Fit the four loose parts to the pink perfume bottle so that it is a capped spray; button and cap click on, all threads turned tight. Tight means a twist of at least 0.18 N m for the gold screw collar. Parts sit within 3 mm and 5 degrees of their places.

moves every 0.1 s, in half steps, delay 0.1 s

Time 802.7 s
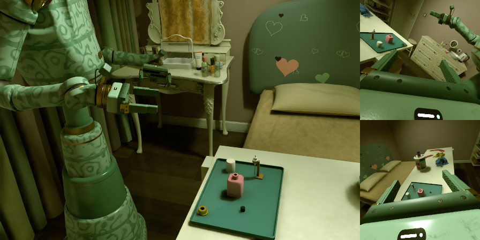C527 R475588459598518503503498400110e351580478 L463619579509511401404473488110e389591627

hold
R501500506490498501500 L500500498505500491500
R506502515473494503495 L500502496513502475500
R511504526453488504500 L503506492523504461500
R514506534439484506496 L503506490531506447497
R515506538429480505500 L503508488538510438500e482504469
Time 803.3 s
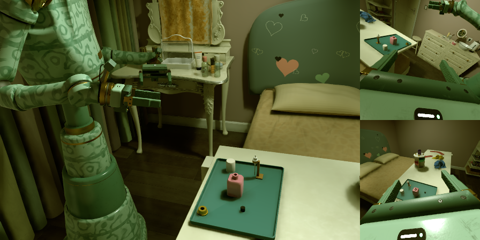C527 R477589464597522504511467406101e353581479 L464620578511524404401502489107e387591624

R515508540423478506496 L503508488541514433500e482502464
R517508540421476506500 L503508488543520433500e486500468
R517506542423474506496 L505508489543524433497e487500474
R517506544423472505500 L503508488542528435500e489500476
R517508544423470505496 L503508488544532439500e490500481
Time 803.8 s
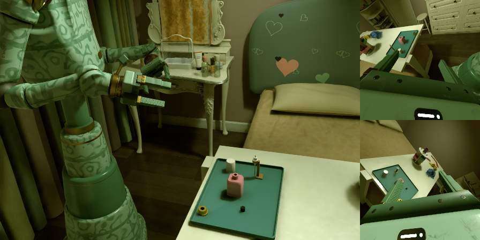C527 R481591474595530506529418450093e357583478 L465623575517548414418556515104e383591618

R517508542423468505500 L504506486544536441500e494500485
R517508542425468505496 L504506486544540441497
R517506542425466505500 L505506489541542443500
R517506542425466503497 L505506489541546447500
R517506542427464503500 L504504486541548449500
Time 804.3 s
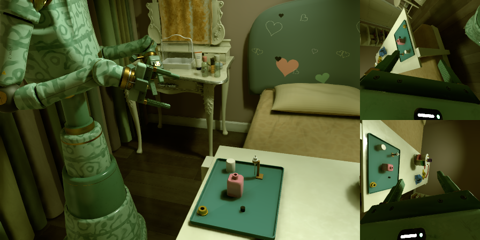C527 R486593486592539509536411527082e364583470 L466624571522569431471572563101e382591615

R517506542427462503496 L504504486539550448496
R517506542429460501500 L506502485538554450500
R517508542429460501496e561482451 L506502483538556452500e514500516
R517508542429460501500 L506502483536556454500e514500516
R517506542429458501496 L506502483534558454497
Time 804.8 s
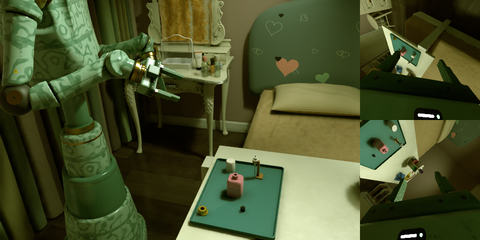C527 R491595497587547511515452586074e377580459 L467625567527581447538541583097e384591619

R517506544431456502500 L506502481534560454500
R517506544431454502496 L507502479534560456500
R517506542433452502500 L507500479532560456500
R517506542434452500496 L509500477530560453497
R515506544434450500500 L509500475530560453500
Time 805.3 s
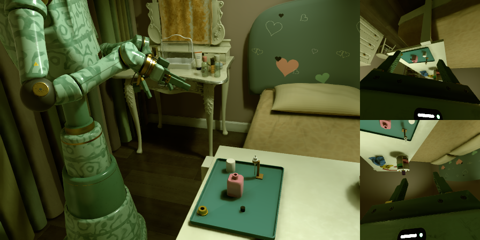C527 R496598510582556513470521593062e400574451 L470626561537582456587486546091e392590628

R515506544436448500496 L509498475530558451500
R517506544438448498500 L509498475532556450500
R517506542438446498497 L509498473533554448497
R515506544438446498500 L512496471533552448500
R515504544440444497496 L511496473535550446500
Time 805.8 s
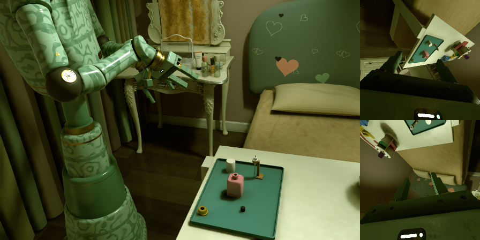C527 R500599520576563516438562548055e415570452 L472625554550575458581442494088e398588633

R517506544440444497500 L511496473537546444500
R515506542440442497496 L511494473539544442497
R515506544442440497500 L511494473542540441500
R515504542444440497496 L511494475544534441500
R515504542444440495500 L511492475546530441500
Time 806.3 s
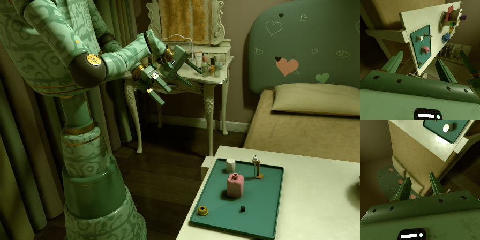C527 R504602532569570518435571472043e431563457 L476624546570558459530424442085e405586634

R515506544446438495496 L511492475550526442497
R515506544446436495500 L511492475554522442500
R515504542448436494496 L511492475556518442500
R515504542450434494500 L511492477555514444500
R515506544450432494497 L509490479553510450500
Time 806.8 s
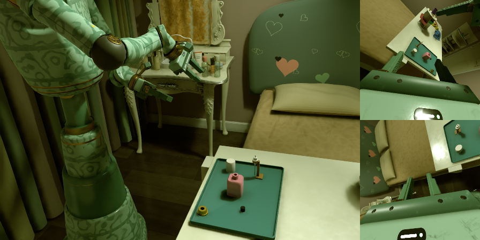C527 R508603543562576520474544414035e444554465 L479622539587534465480459411082e408586627

R515506544452434494500 L506492483548506458500
R513504540454436494500 L506494487538504466497
R512502534463444493500 L503496492525502479497
R509502527472456495500
R504502517482472498500
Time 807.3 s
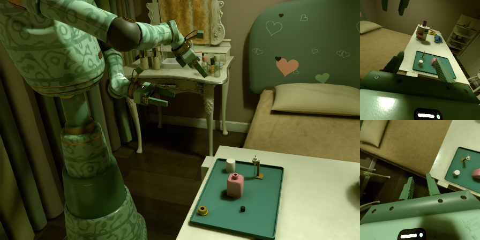C527 R512605554554581522530506405032e454545476 L480621536594517470469500405079e410586618

R501500508492488499497
R500498500498498500497 L500500500
hold
hold
hold
hold
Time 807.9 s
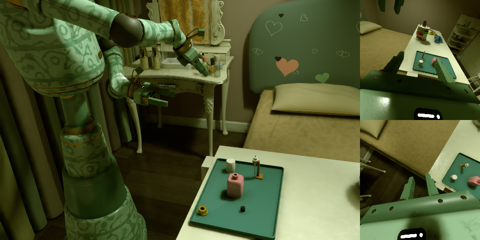C527 R513605555553582522538500408029e456543478 L480621536594517470469500405079e411586618

B503497499
B507491499
B511485498
B515480497
B519475496
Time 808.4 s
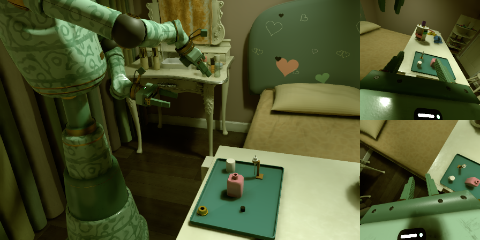C527 R516605550553582521538500407029e458543475 L483621531594517469469500405079e413586614

B522470495
R500500500 B524467495
B527465495
B528463494
B529462494
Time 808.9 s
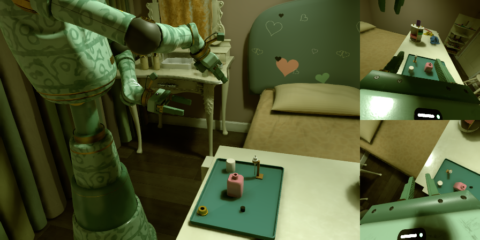C527 R531605529554582520536500407029e473543453 L498621510593517467467500406079e431586594

B529462494
L498498500 B528463494
B526465495
B524468495
B521472496
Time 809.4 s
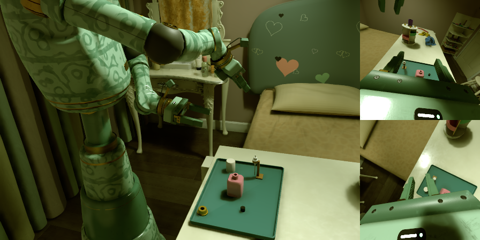C527 R545605508554582519534500406029e483543436 L512621490592517466465500406079e444586577

B517477496
B514481497
B510487498
B506493499
hold
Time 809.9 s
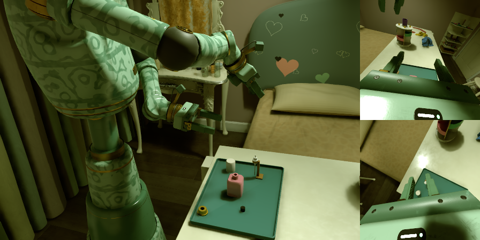C527 R553605496554582519533500406029e491543423 L519621478592517465464500407079e454586565

hold
hold
hold
hold
hold
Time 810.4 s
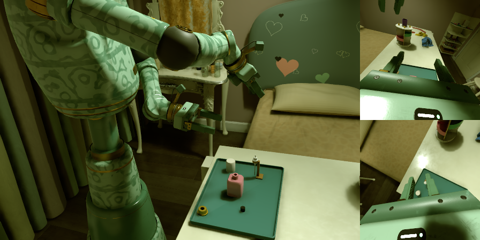C527 R553605496554582519533500406029e492543423 L519621479592517464464500407079e454586564

hold
hold
R498502500 L498502500
R500510500e500510500 L500510500e492512499
R500520500e500522500 L500520500e486528500
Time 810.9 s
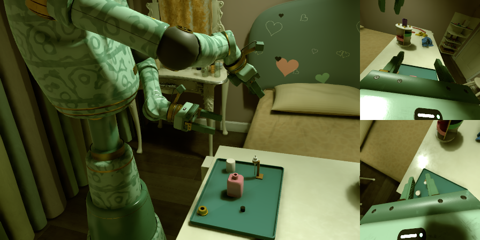C527 R553606496554582519533500406029e492544423 L519622479592517464464500407079e453587564

R500530500e500534498 L500530500e484540500
R500540500e500542500 L498540500e484546498
R498550500e500548502 L498550500e487548494
R498552500e500550502 L500552500e489546495
R500546500e500546500 L500546500e490544497
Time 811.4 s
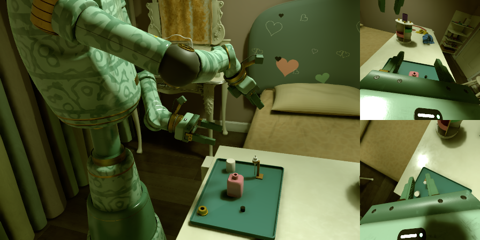C527 R553617496554582519533500406029e492553423 L519633479592517465464500407079e450596563

R500536502e502540498 L498538500e494544501
R500540502e502542498 L498540500e494546501
R500544500e502544498 L500544502e494546499
R500540498e502544498 L500540500e494544501
R500538500e502542498 L500538500e494544499
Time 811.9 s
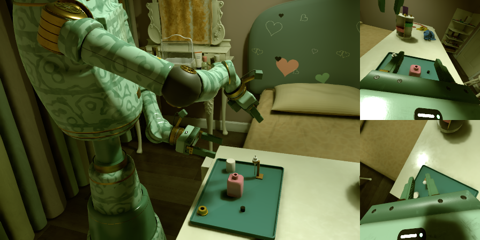C527 R553629496554582519533500406029e492565423 L519644479592517465464500407079e448608563

R500542500e502542498 L498540500e494544499
R498540500e504542499 L498538500e496544500
R498538500e504542497 L500538500e496544501
R500540500e504544499 L500542500e494544499
R500542500e504544499 L498542500e494544499
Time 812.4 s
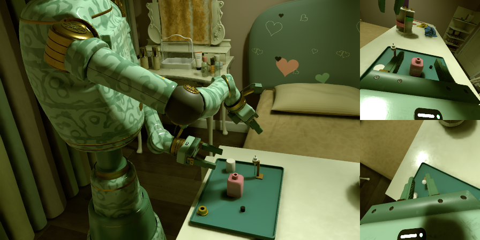C527 R553640496554582519533500406029e493577422 L519655479592517465464500407079e447620563

R500540500e504544499 L498540500e494544499
R500538500e504544497 L500538500e494544501
R500538500e504544497 L500538500e492546499
R498532500e507542495 L500534500e492546501
R498522502e507534495 L498524500e492542503
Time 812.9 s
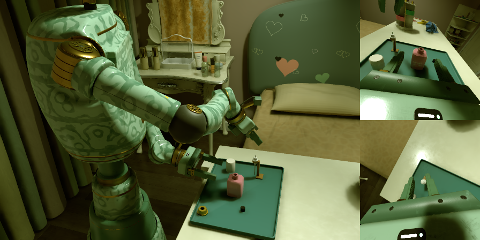C527 R553651496554582519533500406029e494589421 L519666479592517465464500407079e445632563

R500512502e504518499 L500510500e490524501
R500502500
hold
hold
hold
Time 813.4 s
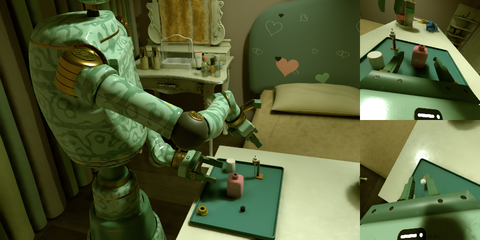C527 R553652496554582519533500406029e495593421 L519668479592517465464500407079e443638563

hold
R500514500500500500497
R500530498
R500546498500500500492
R500556498
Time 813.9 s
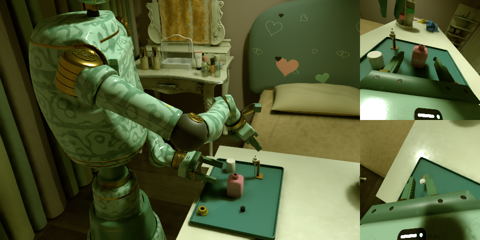C527 R553657496554582519533500405018e494594421 L519668479592517465464500407079e443638563

R500550498
R498536498
R498518500
hold
hold
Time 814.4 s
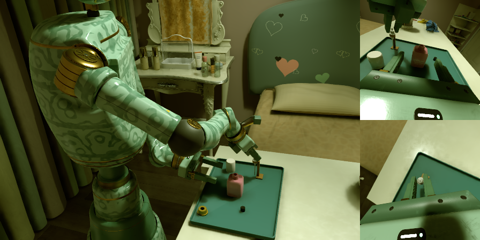C527 R553667496554582519533500406018e493599423 L519668479592517465464500407079e443638563

R500500502500500500482
hold
hold
hold
hold
hold
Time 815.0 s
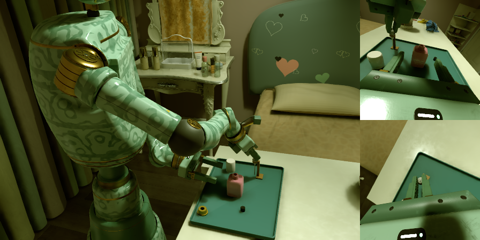C527 R553667496554582519533500406011e493600424 L519668479592517465464500407079e443638563

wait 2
R500480500
R500460500
R500432500
R498414498
R489422491500498500500
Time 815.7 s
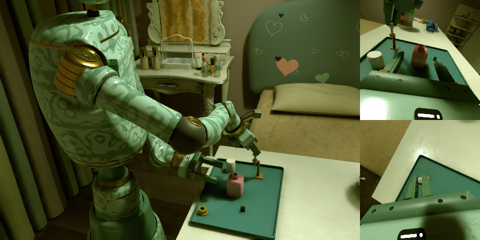C527 R553659496554582519533500406011e494596422 L519669479592517465464500407079e443638563

R478440479500494500500
R455462456500490500500
R435478436500484500500
R425494426500482500500
R426506428500482502500
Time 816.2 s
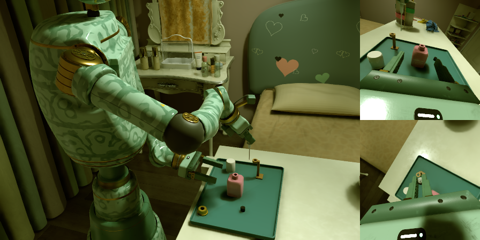C527 R544644487553582523540500408011e490588407 L519669479592517465464500407079e443638563

R444516447500486502500
R466520468500492500500
R486516486
hold
hold
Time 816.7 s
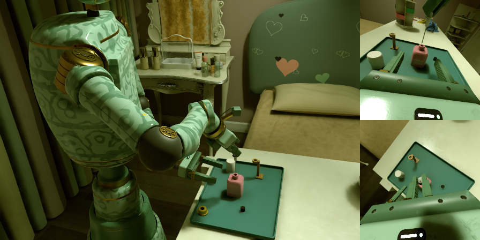C527 R532647475550582528549500413011e479587393 L519669479592517465464500407079e443638563

R498500500
hold
R498502498
R499506496
R499516496
R500526498
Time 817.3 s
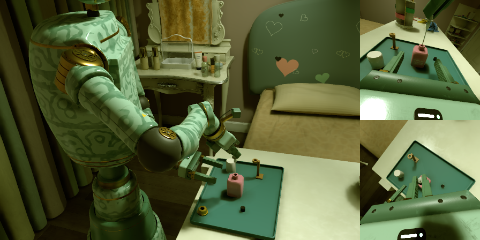C527 R531649474550582528549500413011e479587393 L519669479592517465464500407079e443638563

R500538500
R500546502
R500548502
R498544500
R498534500
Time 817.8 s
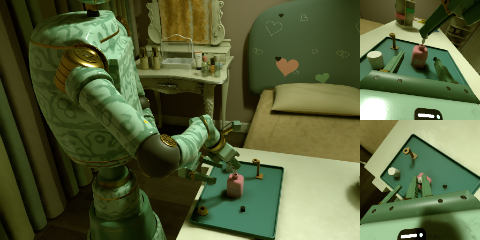C527 R532660474550582528549500413011e478593395 L519669479592517465464500407079e443638563

R498526500
R500518500
R498510500
R500504500
hold
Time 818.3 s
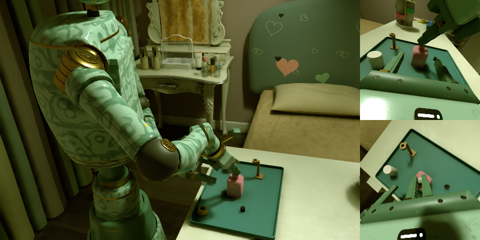C527 R531665474550582528549500413011e477596396 L519668479592517465464500407079e443638563

hold
R500502500498500502510
hold
R500500500500500500500
hold
R498496500
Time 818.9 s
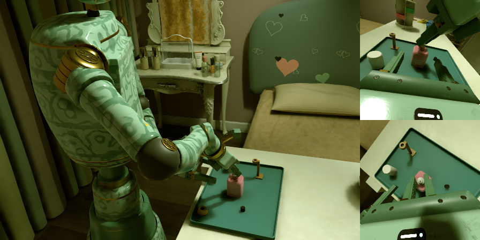C527 R532666474550582528549500413021e477596396 L519669479592517465464500407079e443638563

R500484500
R498472498
R489470493501504506500
R478474485503510510504
R466486478502518516500
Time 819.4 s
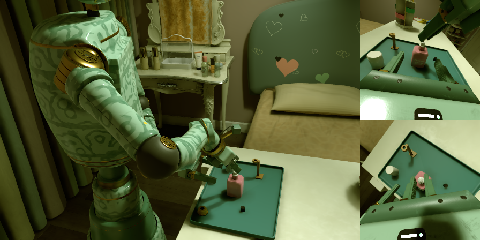C527 R530661473549583528548501412021e477593394 L519669479592517465464500407079e443638563

R457502471501524522503
R457510471503526525500
R459514473503526525503
R463514473501526524500
R465514475499526524503
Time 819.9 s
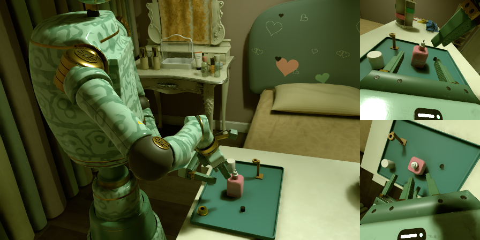C527 R520661466537590521527511404031e474591390 L519669479592517465464500407079e443638563

R466514478497528524500
R466516478497528524503
R467518476497528522500
R467520476495528522503
R465522475495528522500
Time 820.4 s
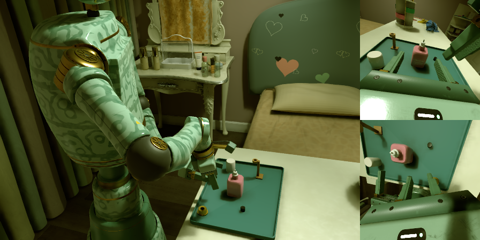C527 R510666459519598511496512401040e473591389 L519669479592517465464500407079e443638563

R465524477494528519503
R466530478494528519500
R468536478492528519500
R476536483494522515500
R485530490495516509500
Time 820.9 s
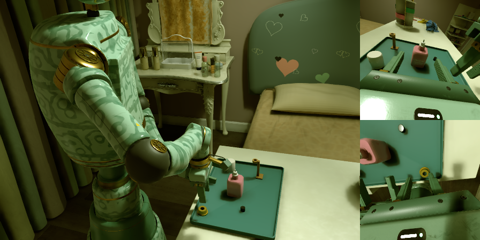C527 R502673454504600502471504404043e473592390 L519669479592517465464500407079e443638563

R492518497
hold
hold
hold
R500514498500500500492
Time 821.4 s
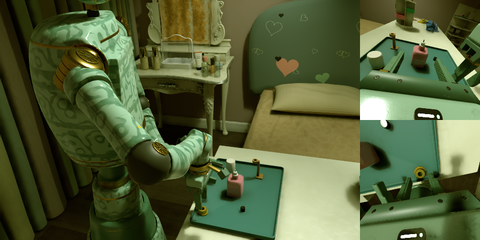C527 R500677452500600500465500406043e473594391 L519669479592517465464500407079e443638563

R502530496500500500491
R502536498
R500534500
R498520502
hold
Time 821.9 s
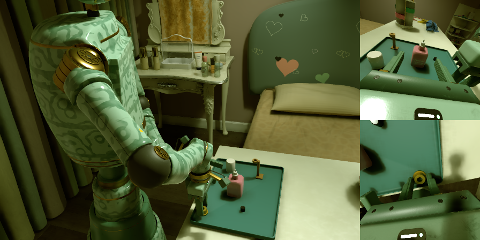C527 R500685452500600500465500406034e472598393 L519669479592517465464500407079e443638563

hold
R500500500500500500479
hold
hold
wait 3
R500484500500496500500 L509506495500500500497
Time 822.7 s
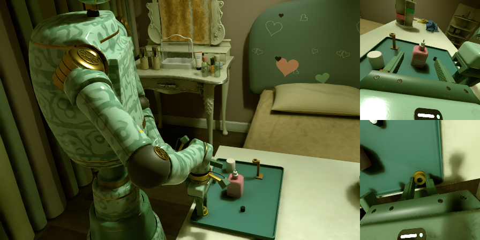C527 R500685452500600500465500406027e472598393 L519669479592517465464500407079e443638563

R502470502500492500500 L519510490
R502476500500494500500 L515506492e522494489
L504502497e524494501
R500492502500496500500 L504502499500500500494e528494501
R507472509500482500500 L519512494500498500500e528494487
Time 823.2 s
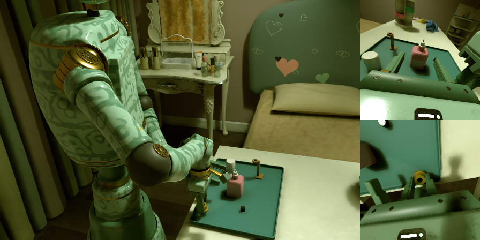C527 R501681452500600500468500405027e473596392 L522670477592517465464500407076e448637561

R516454514500468500500 L534518486e528490469
R522452517500464500500 L541516481
R526458517500464500500 L542510483
R526464519500464502500 L536506488
R526468521500462502500 L527504491500500502468
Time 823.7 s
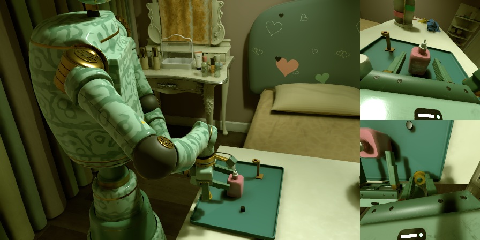C527 R505671455500600500494500400027e477592393 L530673473592517465465500406070e455634554

R528474522498462500500 L515502496
R528476522500464500500 L504500499
R528476522500464500500
R530478522500464498500
R531480524500464500500
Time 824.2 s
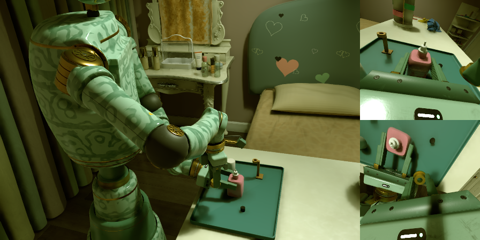C527 R512664461500600500529500404027e483589398 L534674472592517465465500406051e458632551

R531482524500464500500
R533482526500464500500
R537484527500464500500
R541486529500464500500
R542490531500466498500
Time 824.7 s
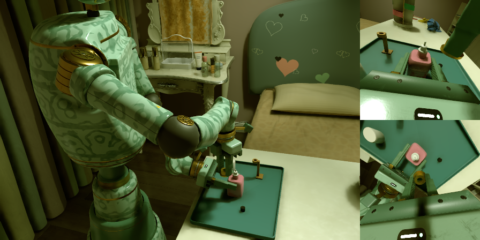C527 R523659468499600500562500422027e491587407 L534674472592517465465500406051e458632551

R537498527500472498500
R526506519500482498500
R513504512500490500500
R503500504
hold
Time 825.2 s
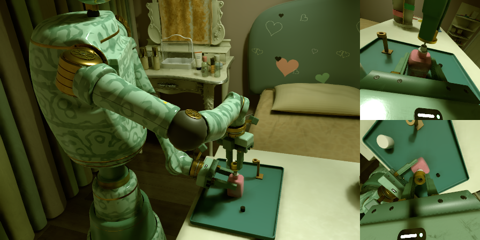C527 R530659474500600500576500435027e494588413 L534674472592517465465500406051e458632551

hold
R500506498
R500512496
R500522498
R500528500
R500526500
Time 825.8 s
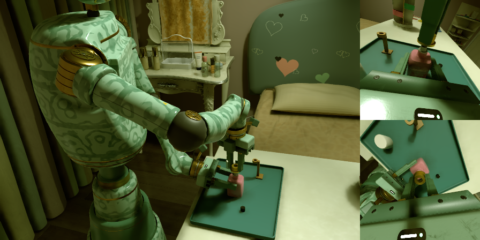C527 R530663473500600500576500435027e493590414 L534674472592517465465500406051e458632551

R500518500
R498514502
R498516502
hold
R498516500
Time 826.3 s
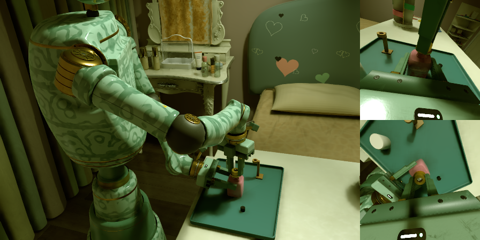C527 R531665473500600500576500435027e493592414 L534674472592517465465500406051e458632551

hold
hold
R498506502
R498500502
R498502502
R498506502
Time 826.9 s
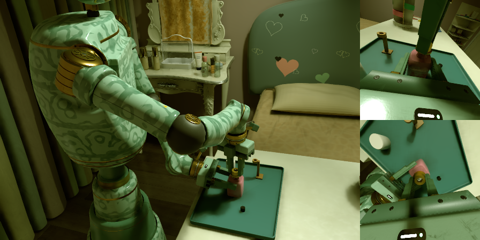C527 R530666473500600500576500435027e493592414 L534674472592517465465500406051e458633551

R498512502
R498516500
R500512500
hold
hold
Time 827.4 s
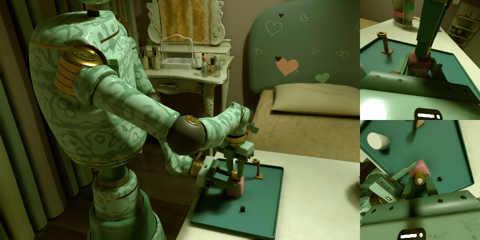C527 R530668473500600500576500435027e493593415 L534674472592517465465500406051e458632551

R500502502500546500500
R500502502500592500500
R500502502502610498500
R500502500502610498500
R500502500502612500500e504492500
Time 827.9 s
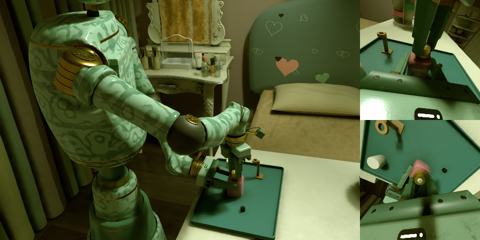C527 R530668474500600500532500405027e493593415 L534674472592517465465500406051e458632551

R500502500502612500500
R500502500500612500500
R500502500500610500500
R500502500502610498500
R500502500502612498500
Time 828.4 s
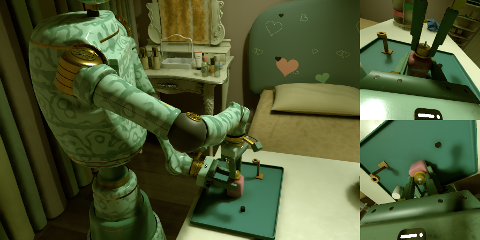C527 R530668474500600500436500423027e494591415 L534674472592517465465500406051e458632551

R500502500502612500500
R500502500502612500500
R500502500500612498500
R500502500500612498500
R500502500502612500500e504492500
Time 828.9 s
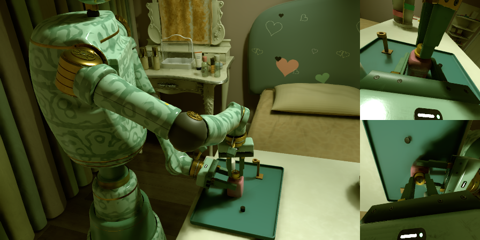C527 R530668474500600500401500515027e494591416 L534674472592517465465500406051e458632551

R500502498502612500500
R500502500502612498500
R500502500500612498500
R498502500502610500500
R498502500502610500500
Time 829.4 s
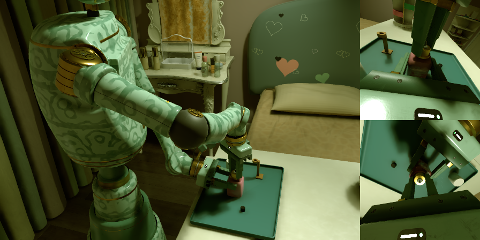C527 R531668474500600500472500596027e495589416 L534674472592517465465500406051e458632551

R498502500502612500500
R498502500502612500500
R498502500502610498500
R498502502502610498500e504490500
R498502502502612498500
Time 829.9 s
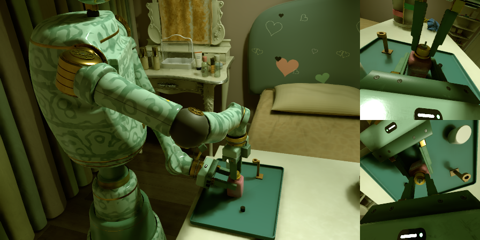C527 R531668473500600500560500580027e495588416 L534674472592518465465500406051e458632551

R500502502502604500510
R500500502502566500500
R500500500
hold
R500498500500492498500
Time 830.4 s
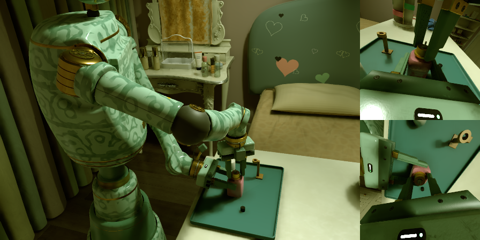C527 R531669473500600500598500522037e496587416 L534674472592517465465500406051e458632551

R500498500500452500500
R500498500500406500500
R500498500500386500500
R500498500498382500500
R500500500498382500500
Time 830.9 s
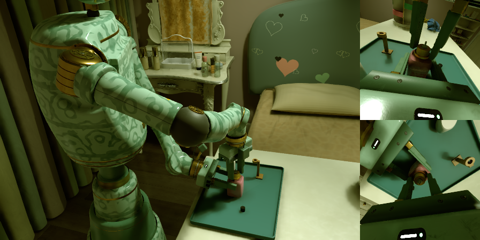C527 R531668474500600500570500571037e495588415 L534674472592517465465500406051e458632551

R500500502498382500500
R500500502498382502500
R500498502498382502500
R500498500500382500500
R498498500500382500500
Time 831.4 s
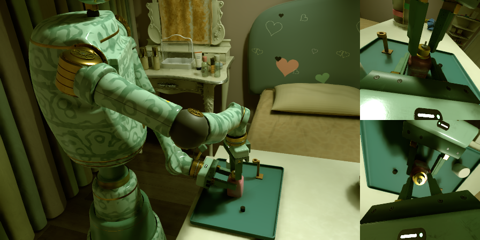C527 R531668474500600500458500591037e494589416 L534674472592517465465500406051e458632551

R498500500498382500500
R500500500498382500500
R500498500498382500500
R498498500500382500500
R498498500500382502500
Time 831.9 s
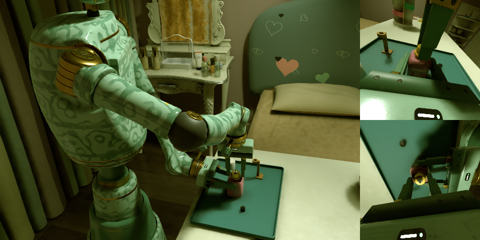C527 R531668474500600500401500514037e494591415 L534674472592518465465500406051e458632551

R500500500498382500500
R500500500498382500500
R498498500498382500500
R498498500500382500500
R500500498500390500476
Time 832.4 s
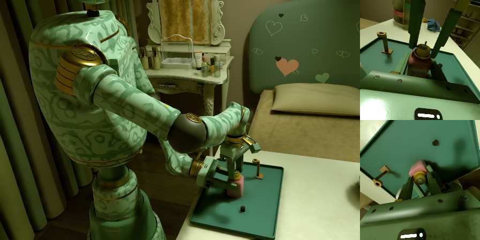C527 R530668474500600500443500418037e493592415 L534674472592518465465500406051e458632551

R500500498500430500500
R500498500500474500500
hold
R500498500500508500500
R500498500500550500500e506492501
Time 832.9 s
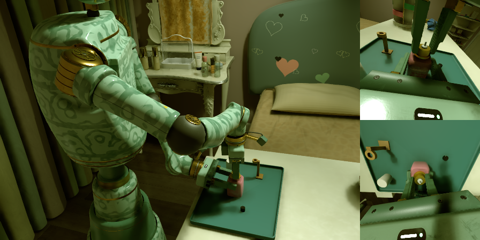C527 R530668474500600500493500400027e493592415 L534674472592518465465500406051e458632551

R500498500500594500500
R500498500500614500500
R500498500500618500500
R500498500502618498500
R500498500502618498500
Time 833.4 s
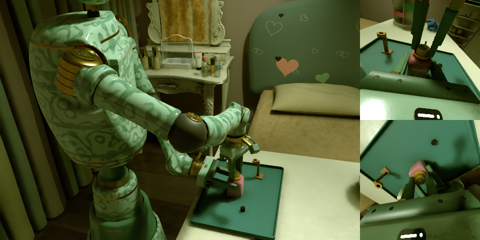C527 R530668474500600500424500435027e494591415 L534674472592518465465500406051e458633551

R500500500502618500500
R500500502500618500500
R500498502500618498500
R500498500502620498500e502490498
R500500500502618498500
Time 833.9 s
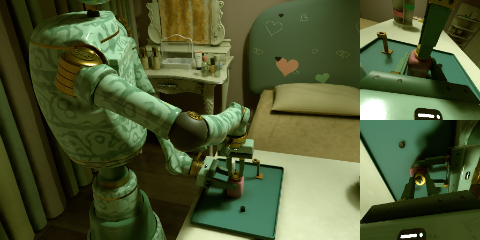C527 R530668474500600500408500539027e494590415 L534674472592517465465500406051e458633551

R500500500500618498500
R498498500500618500500
R500498500502618500500
R500498500502620500500
R500498502500618498500
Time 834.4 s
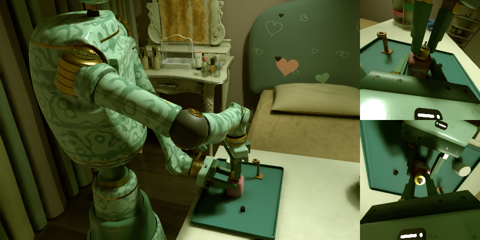C527 R531668474500600500493500600027e495589415 L534674472592518465465500406051e458632551

R500498502500618498500
R498498502502618498500e504490499
R498498500502618498500
R500498502502610500500
R500498502502570500500
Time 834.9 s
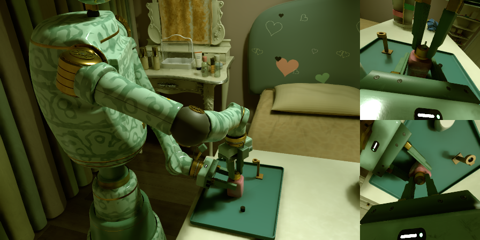C527 R530668473500600499586500551027e496587416 L534674472592517465465500406051e458632551

hold
R500498502500504498500
hold
hold
R500498500502500500510
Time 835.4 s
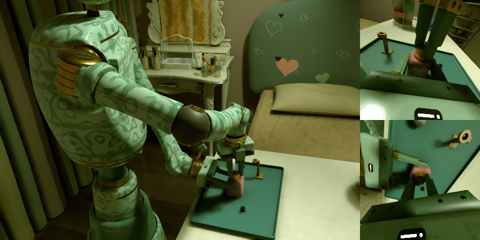C527 R530668474500600499598500522027e496587416 L534674472592517465465500406051e458632551

hold
hold
hold
R500500500498492498500
R500500500498454500500
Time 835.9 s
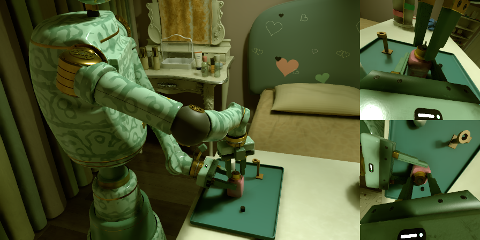C527 R531668474500600500597500523037e496587416 L534674472592518465465500406051e458632551

R498500500500412500500
R498500500500392500500
R498500500498388500500
R500500500498388500500
R500498500500388502500
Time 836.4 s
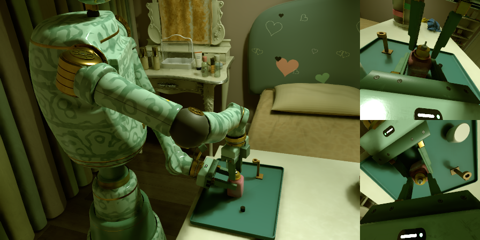C527 R530668474500600500547500588037e495588415 L534674472592518465465500406051e458632551

R500498500500388502500
R500500500498388500500
R500500500498388500500
R500500500500388500500
R498500500500388500500
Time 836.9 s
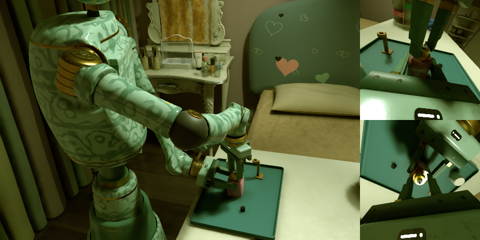C527 R531668474500600500439500579037e494590415 L534674472592518465465500406051e458632551

R498500500498388500500
R500498500498388500500
R500498500498388500500e502498500
R500500500500388500500
R500500500500388500500
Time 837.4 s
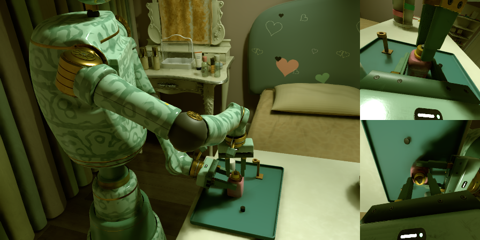C527 R530668474500600500400500497037e494591415 L534674472592518465465500406051e458633551

R498500498498388500500
R500498500498388500500
R500498500500390500500
R500500500500396500476
R498500500498434500500
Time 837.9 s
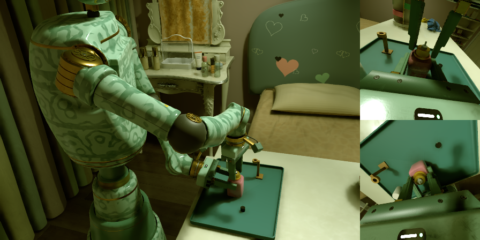C527 R531668474500600500452500412037e493592415 L534674472592518465465500406051e458633551

hold
R498500500500496500500
R498500500500508500500
R498500500500548500500
R500500502500590500500
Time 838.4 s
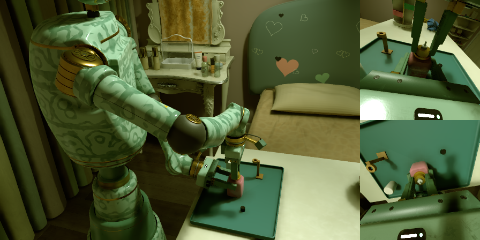C527 R530668474500600500464500407026e493592415 L534674472592517465465500406051e458633551

R500500502502610500500
R500500502502614500500
R500500502502616500500e504490500
R500500502502616500500
R500500502502614498500
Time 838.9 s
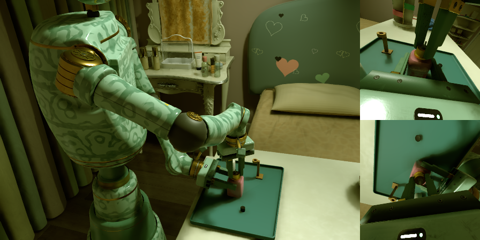C527 R530668473500600500401500483026e494591415 L534674472592517465465500406051e458633551

R500500502502614498500
R500500500502614498500
R500500500502614500500
R500500500500616500500
R500500502500616498500
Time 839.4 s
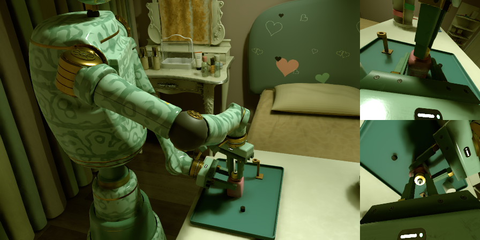C527 R530669474500600500437500578026e494590415 L534674472592518465465500406051e458633551

R500500500500614498500
R500500500502614498500
R500500500502614500500e504490500
R500500500502614500500
R500500500502616500500
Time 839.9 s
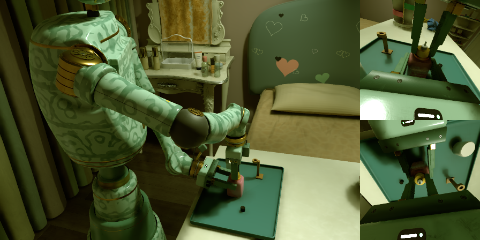C527 R530669474500600500538500593027e495589416 L534674472592518465465500406051e458633551

R500500500500610500500
R500500502500578500500
R500500502500544498500
R500498500500518498500
hold
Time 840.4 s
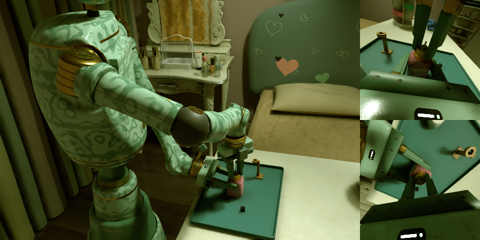C527 R530669474500600500589500546026e495588416 L534674472592517465464500407051e458632551

hold
R500498500
hold
R500498500500502500510
hold
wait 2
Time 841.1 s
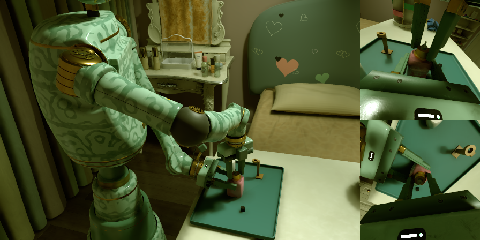C527 R530669474500600500589500545036e495587416 L534674472592517465465500406051e458632551

R500492500
R500480500
R500470486
R497468459
R499478441500482498500
R501492444501450494500
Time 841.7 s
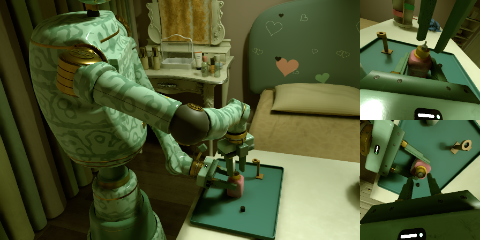C527 R530663470500600500589500545036e494584411 L534674472592517465465500406051e458632551

R501504456501422490500
R501508472499408488500
R502508480496400485500
R504508486492398485500
R501508488490398485500
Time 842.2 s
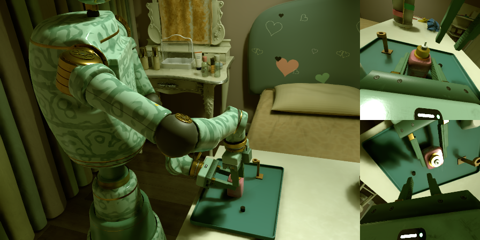C527 R531664459509600503539493592036e487585401 L534674472592517465465500406051e458632551

R501508488490400483500e484498480
R503506490488400482500
R503506490484400482500
R503508490480400479497
R503510490478402479497
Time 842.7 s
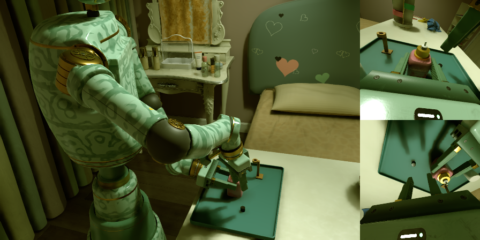C527 R532666456520598507448504585036e483585396 L534674472592517465465500406051e458632551

R501510492478402479500
R503510492474402479500
R503510494473404476500e495490491
R502510496471404476500
R503508494469406476500
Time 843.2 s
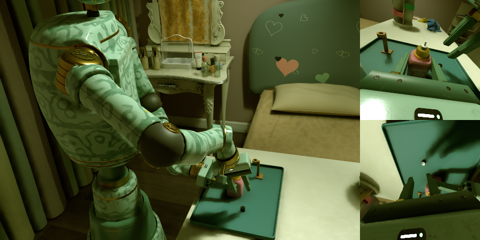C527 R532669454532594511405531508033e481584393 L534674472592517465465500406051e458632551

R503510494465408473500
R502512496463408473500
R502512498461408473500
R502512496459410473500
R502514496457412472500e511488505
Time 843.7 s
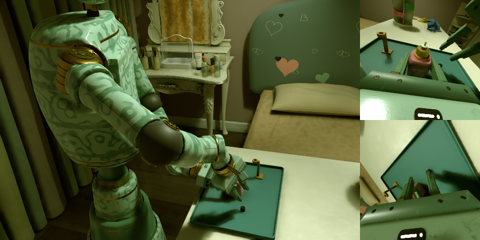C527 R533672453543589515446539425033e480583392 L534674472592517465465500406051e458632551

R502516498457414472500
R502516500457420472500
R502514500463434475500
R500512500474456483500
R500508500485476490500
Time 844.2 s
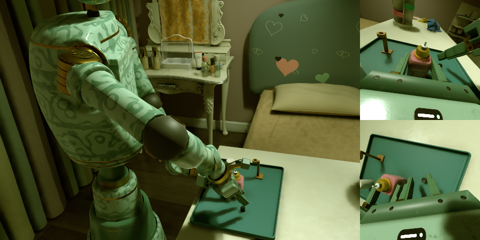C527 R534676452553583518522508403033e483581394 L534674472592517465465500406051e458633551

R500502500494490497500
hold
hold
hold
R500516498500500500489
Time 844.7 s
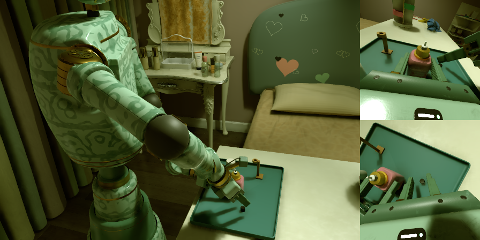C527 R534677452554582519533500406033e483581394 L534674472592517465465500406051e458633551

R500532496
R498536498
R498532500
R500520500
hold
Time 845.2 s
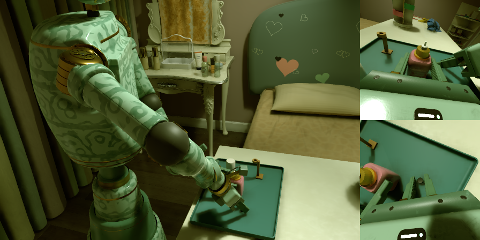C527 R534685452554582519533500406022e483586396 L534674472592518465465500406051e458633551

hold
R498498500500500500478
hold
R500500502
hold
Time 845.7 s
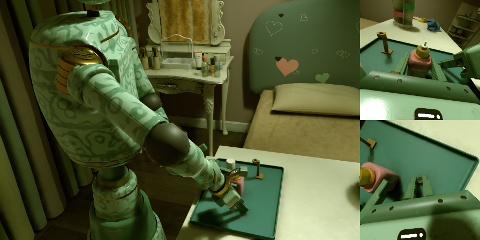C527 R534685452554582519533500406014e483587397 L534674472592518465465500406051e458633551

hold
hold
R500486500
R500468502500498500500
R499442508500494500500
R498422520500490500500e497454477
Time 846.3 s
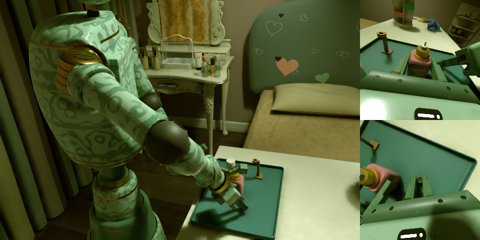C527 R534680452554582520534500406014e483582395 L534674472592517465465500406051e458633551

R495414540500486500500
R493420558500484500500
R493440576500486500500
R492460582500488500500
R492478565500492500500
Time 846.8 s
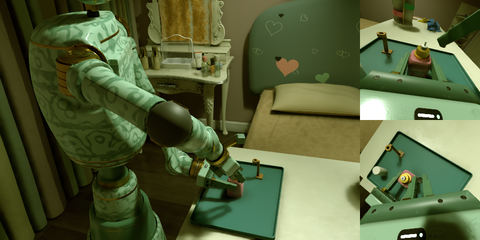C527 R533662464551582526545500411014e486573395 L534674472592517465465500406051e458633551

R493492543500494500500
R498498520
hold
R500500500
hold
hold
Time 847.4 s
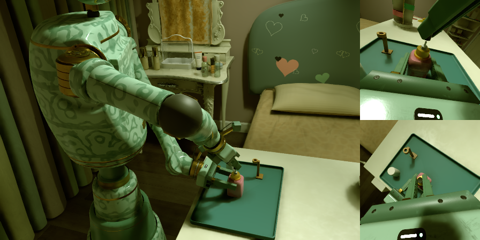C527 R532659474550582528549500413014e491573401 L534674472592517465465500406051e458633551

R498502500
R498504500
R498506500
R498506500
R500506500
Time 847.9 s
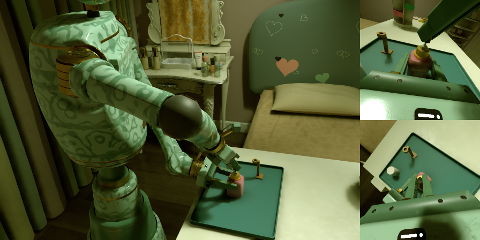C527 R531661474550582528549500413014e491573401 L534674472592517465465500406051e458633551

R500506500
hold
hold
hold
R500504500
R502510502
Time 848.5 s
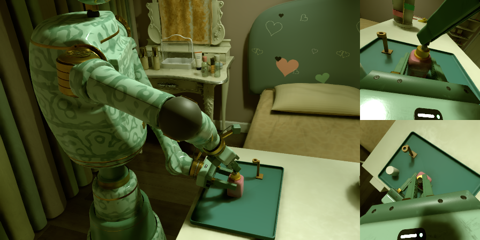C527 R531662474550582528549500413014e491574401 L534674472592517465465500406051e458633551

R502518502
R502526502
hold
hold
R502522500
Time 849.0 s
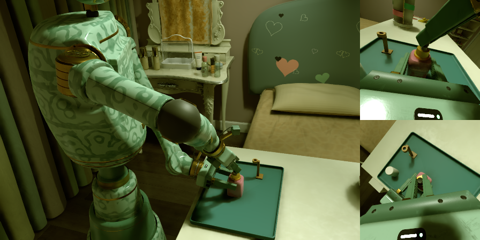C527 R531663474551581528549499413014e491576401 L534674472592517465465500406051e458632551

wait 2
R500514500
R498506500
R498502500
R498498500
R498496500
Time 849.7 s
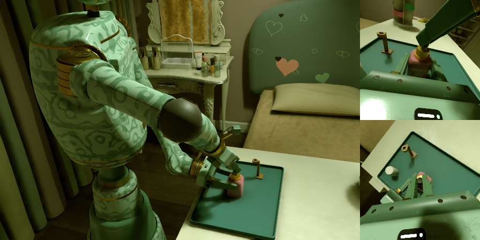C527 R531663474550582528549500413013e491575401 L534674472592518465465500406051e458633551

hold
hold
R498496500500500500510
hold
hold
hold
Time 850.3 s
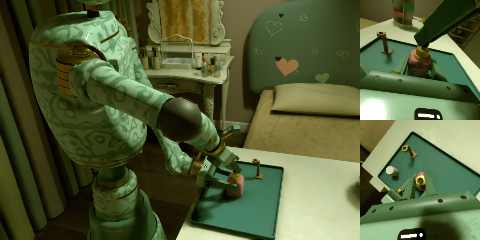C527 R531662474550582528549500413023e491575401 L534674472592518465465500406051e458633551

R500492500
R500478500
R501468512500508502504
R500468534499520506500
R500476550499530508504
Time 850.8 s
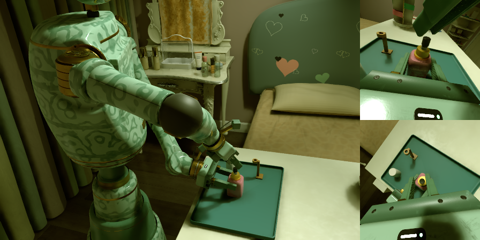C527 R531657475551582526545500411027e491572401 L534674472592517465465500406051e458633551

R501484555499534508500
R502494551499536508504
R500500548499538506500
R498504546500540504504
R501504544500540504500
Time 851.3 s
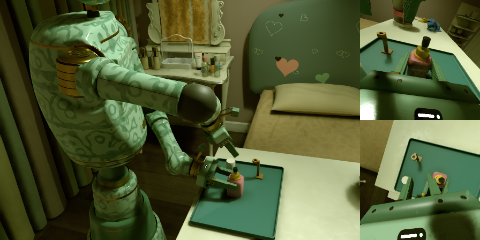C527 R532655490550586506509501400040e501575422 L534674472592517465465500406051e458633551

R501508540500538504504
R499512540500538502500
R499518540498538500504e506516579
R497522540498538498500e502518581
R498530536499538496504
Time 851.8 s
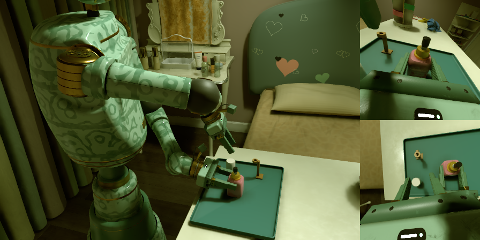C527 R532658500548587489477500403048e504579439 L534674472592517465465500406051e458632551

R498542532499538496500
R499546524499532496500
R498544514499524496500
R500530504500514498500
R500514500
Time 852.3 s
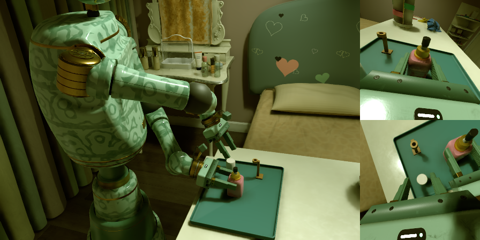C527 R532670507545585473449500414052e500589458 L534674472592517465465500406051e458632551

R500502500500500500503
hold
hold
hold
hold
R500510496500500500490
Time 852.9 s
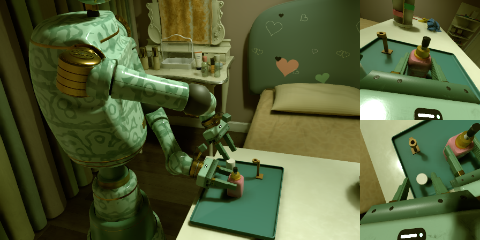C527 R532670507545585473449500414055e500589458 L534674472592517465465500406051e458632551

R501522494500500500488
R501536494
R498542498
R498538500
R500528500
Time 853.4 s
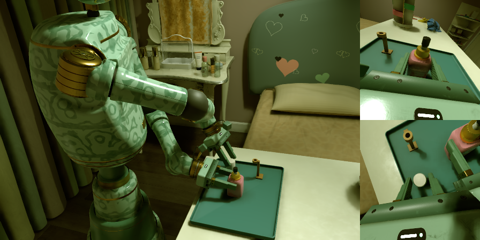C527 R532678505545585473449500414043e498594459 L534674472592517465465500406051e458632551

R500516500
hold
R498498502
R498498502500500500477
hold
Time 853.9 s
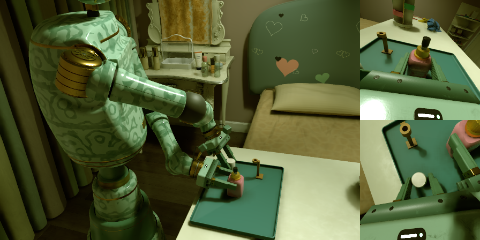C527 R532681506545585473449500414043e497596460 L534674472592517465465500406051e458632551

hold
hold
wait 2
R500482500500498500500
R500462498500496500500
R501432492500488500500
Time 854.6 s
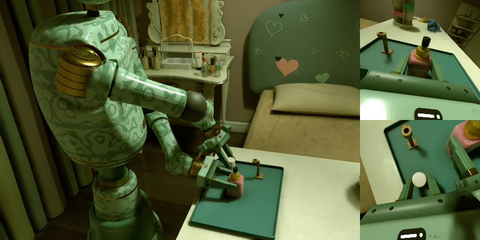C527 R532677506546585474450500413034e498594458 L534674472592517465465500406051e458632551

R500410482500478502500e533432446
R502404466502470502500e531422425
R500410448500466502500
R499426427500464500500
R499444411498464500500
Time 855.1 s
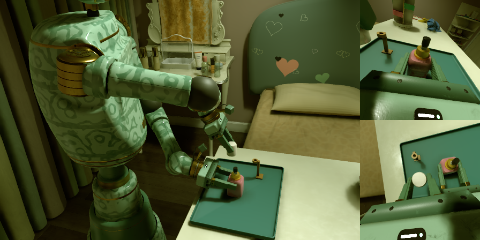C527 R532656497550585486473500404034e504579442 L534674472592517465465500406051e458632551

R498470401498466500500
R498494403498472498500
R499518429498482498500
R499536460500490500500
R500540484500496500500
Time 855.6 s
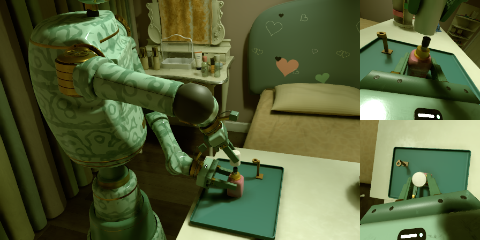C527 R531653475553585499497500400034e498572413 L534674472592517465465500406051e458632551

R500534496
R500520500
hold
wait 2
R500502500
R500504500
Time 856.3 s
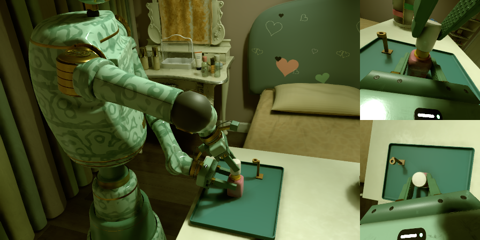C527 R531660473553585499498500400034e497576412 L534674472592517465465500406051e458632551

R500506500
R500508500
R500510500
R498510500
hold
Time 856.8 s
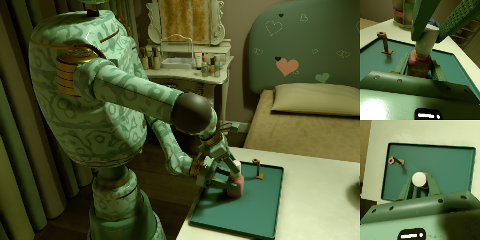C527 R531661473553585499498500400034e497577412 L534674472592517465465500406051e458632551

hold
R498502500
R498498500
hold
R500502500
R500504500
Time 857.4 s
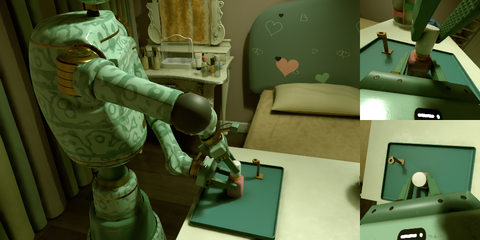C527 R531661473553585499498500400034e497577412 L534674472592517465465500406051e458632551

R500504500
R500502500
hold
hold
R500508500
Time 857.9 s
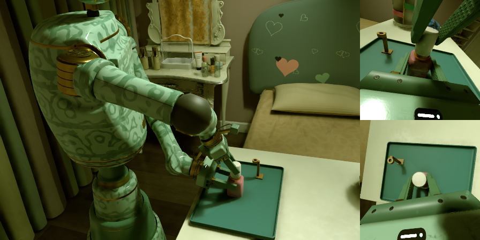C527 R531662473553585499498500400034e497578412 L534674472592517465465500406051e458632551

R500518500
R502522500
R502524498
R504526499
R504524499500500502500
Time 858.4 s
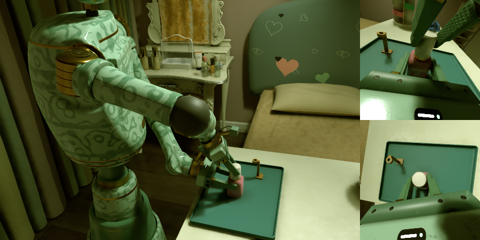C527 R531664473554584499498500400034e496579413 L534674472592518465465500406051e458632550

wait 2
R502516500
R500506500
R500502500
R498496500
hold
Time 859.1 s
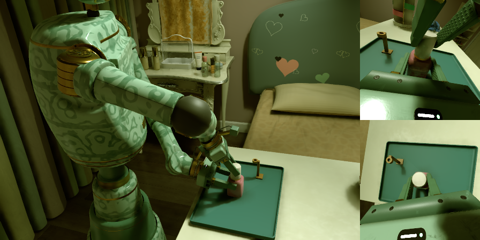C527 R531664473553585499498500400034e496579412 L534674472592518465465499406051e458632551

hold
R498496502500500502514 L500502500500500500527
hold
hold
L500498500
R500498500 L498498502
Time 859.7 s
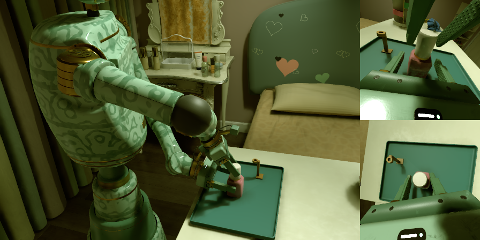C527 R531663473553585499498500400048e497579412 L534674472592518465465499406078e458632550

R500486500 L485496506
R498470500500500500507 L470492510
R492444501 L462486513
R482424500500500500510 L458476515
R468420502 L456456517
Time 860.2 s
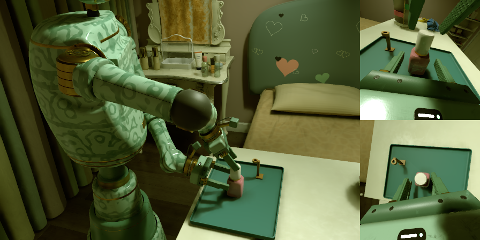C527 R530654473553585499498500400065e497575411 L528672474592518465465500406078e454634555

R458428501500500500503e499452488 L454442516
R462448501 L462446515
R472468501 L472462511
R486486500 L487482504
hold
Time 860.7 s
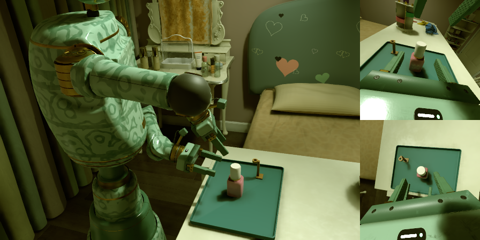C527 R521640473553585499499500400068e496564408 L518660478592518465465499406078e446637565

L500498500
hold
hold
hold
L500500500
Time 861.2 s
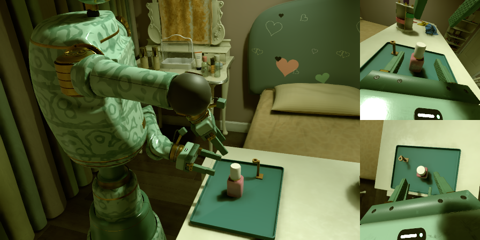C527 R521640473553585499498500400068e496564408 L518660478592518466465500406078e446638565

hold
hold
hold
hold
hold
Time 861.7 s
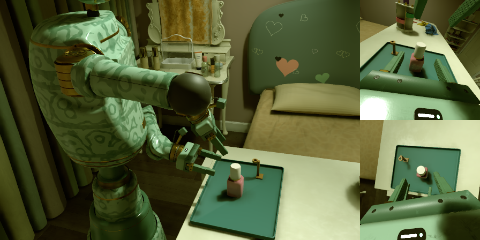C527 R521640473553585499498500400068e496564408 L518660478592518466465500406078e446638565

done
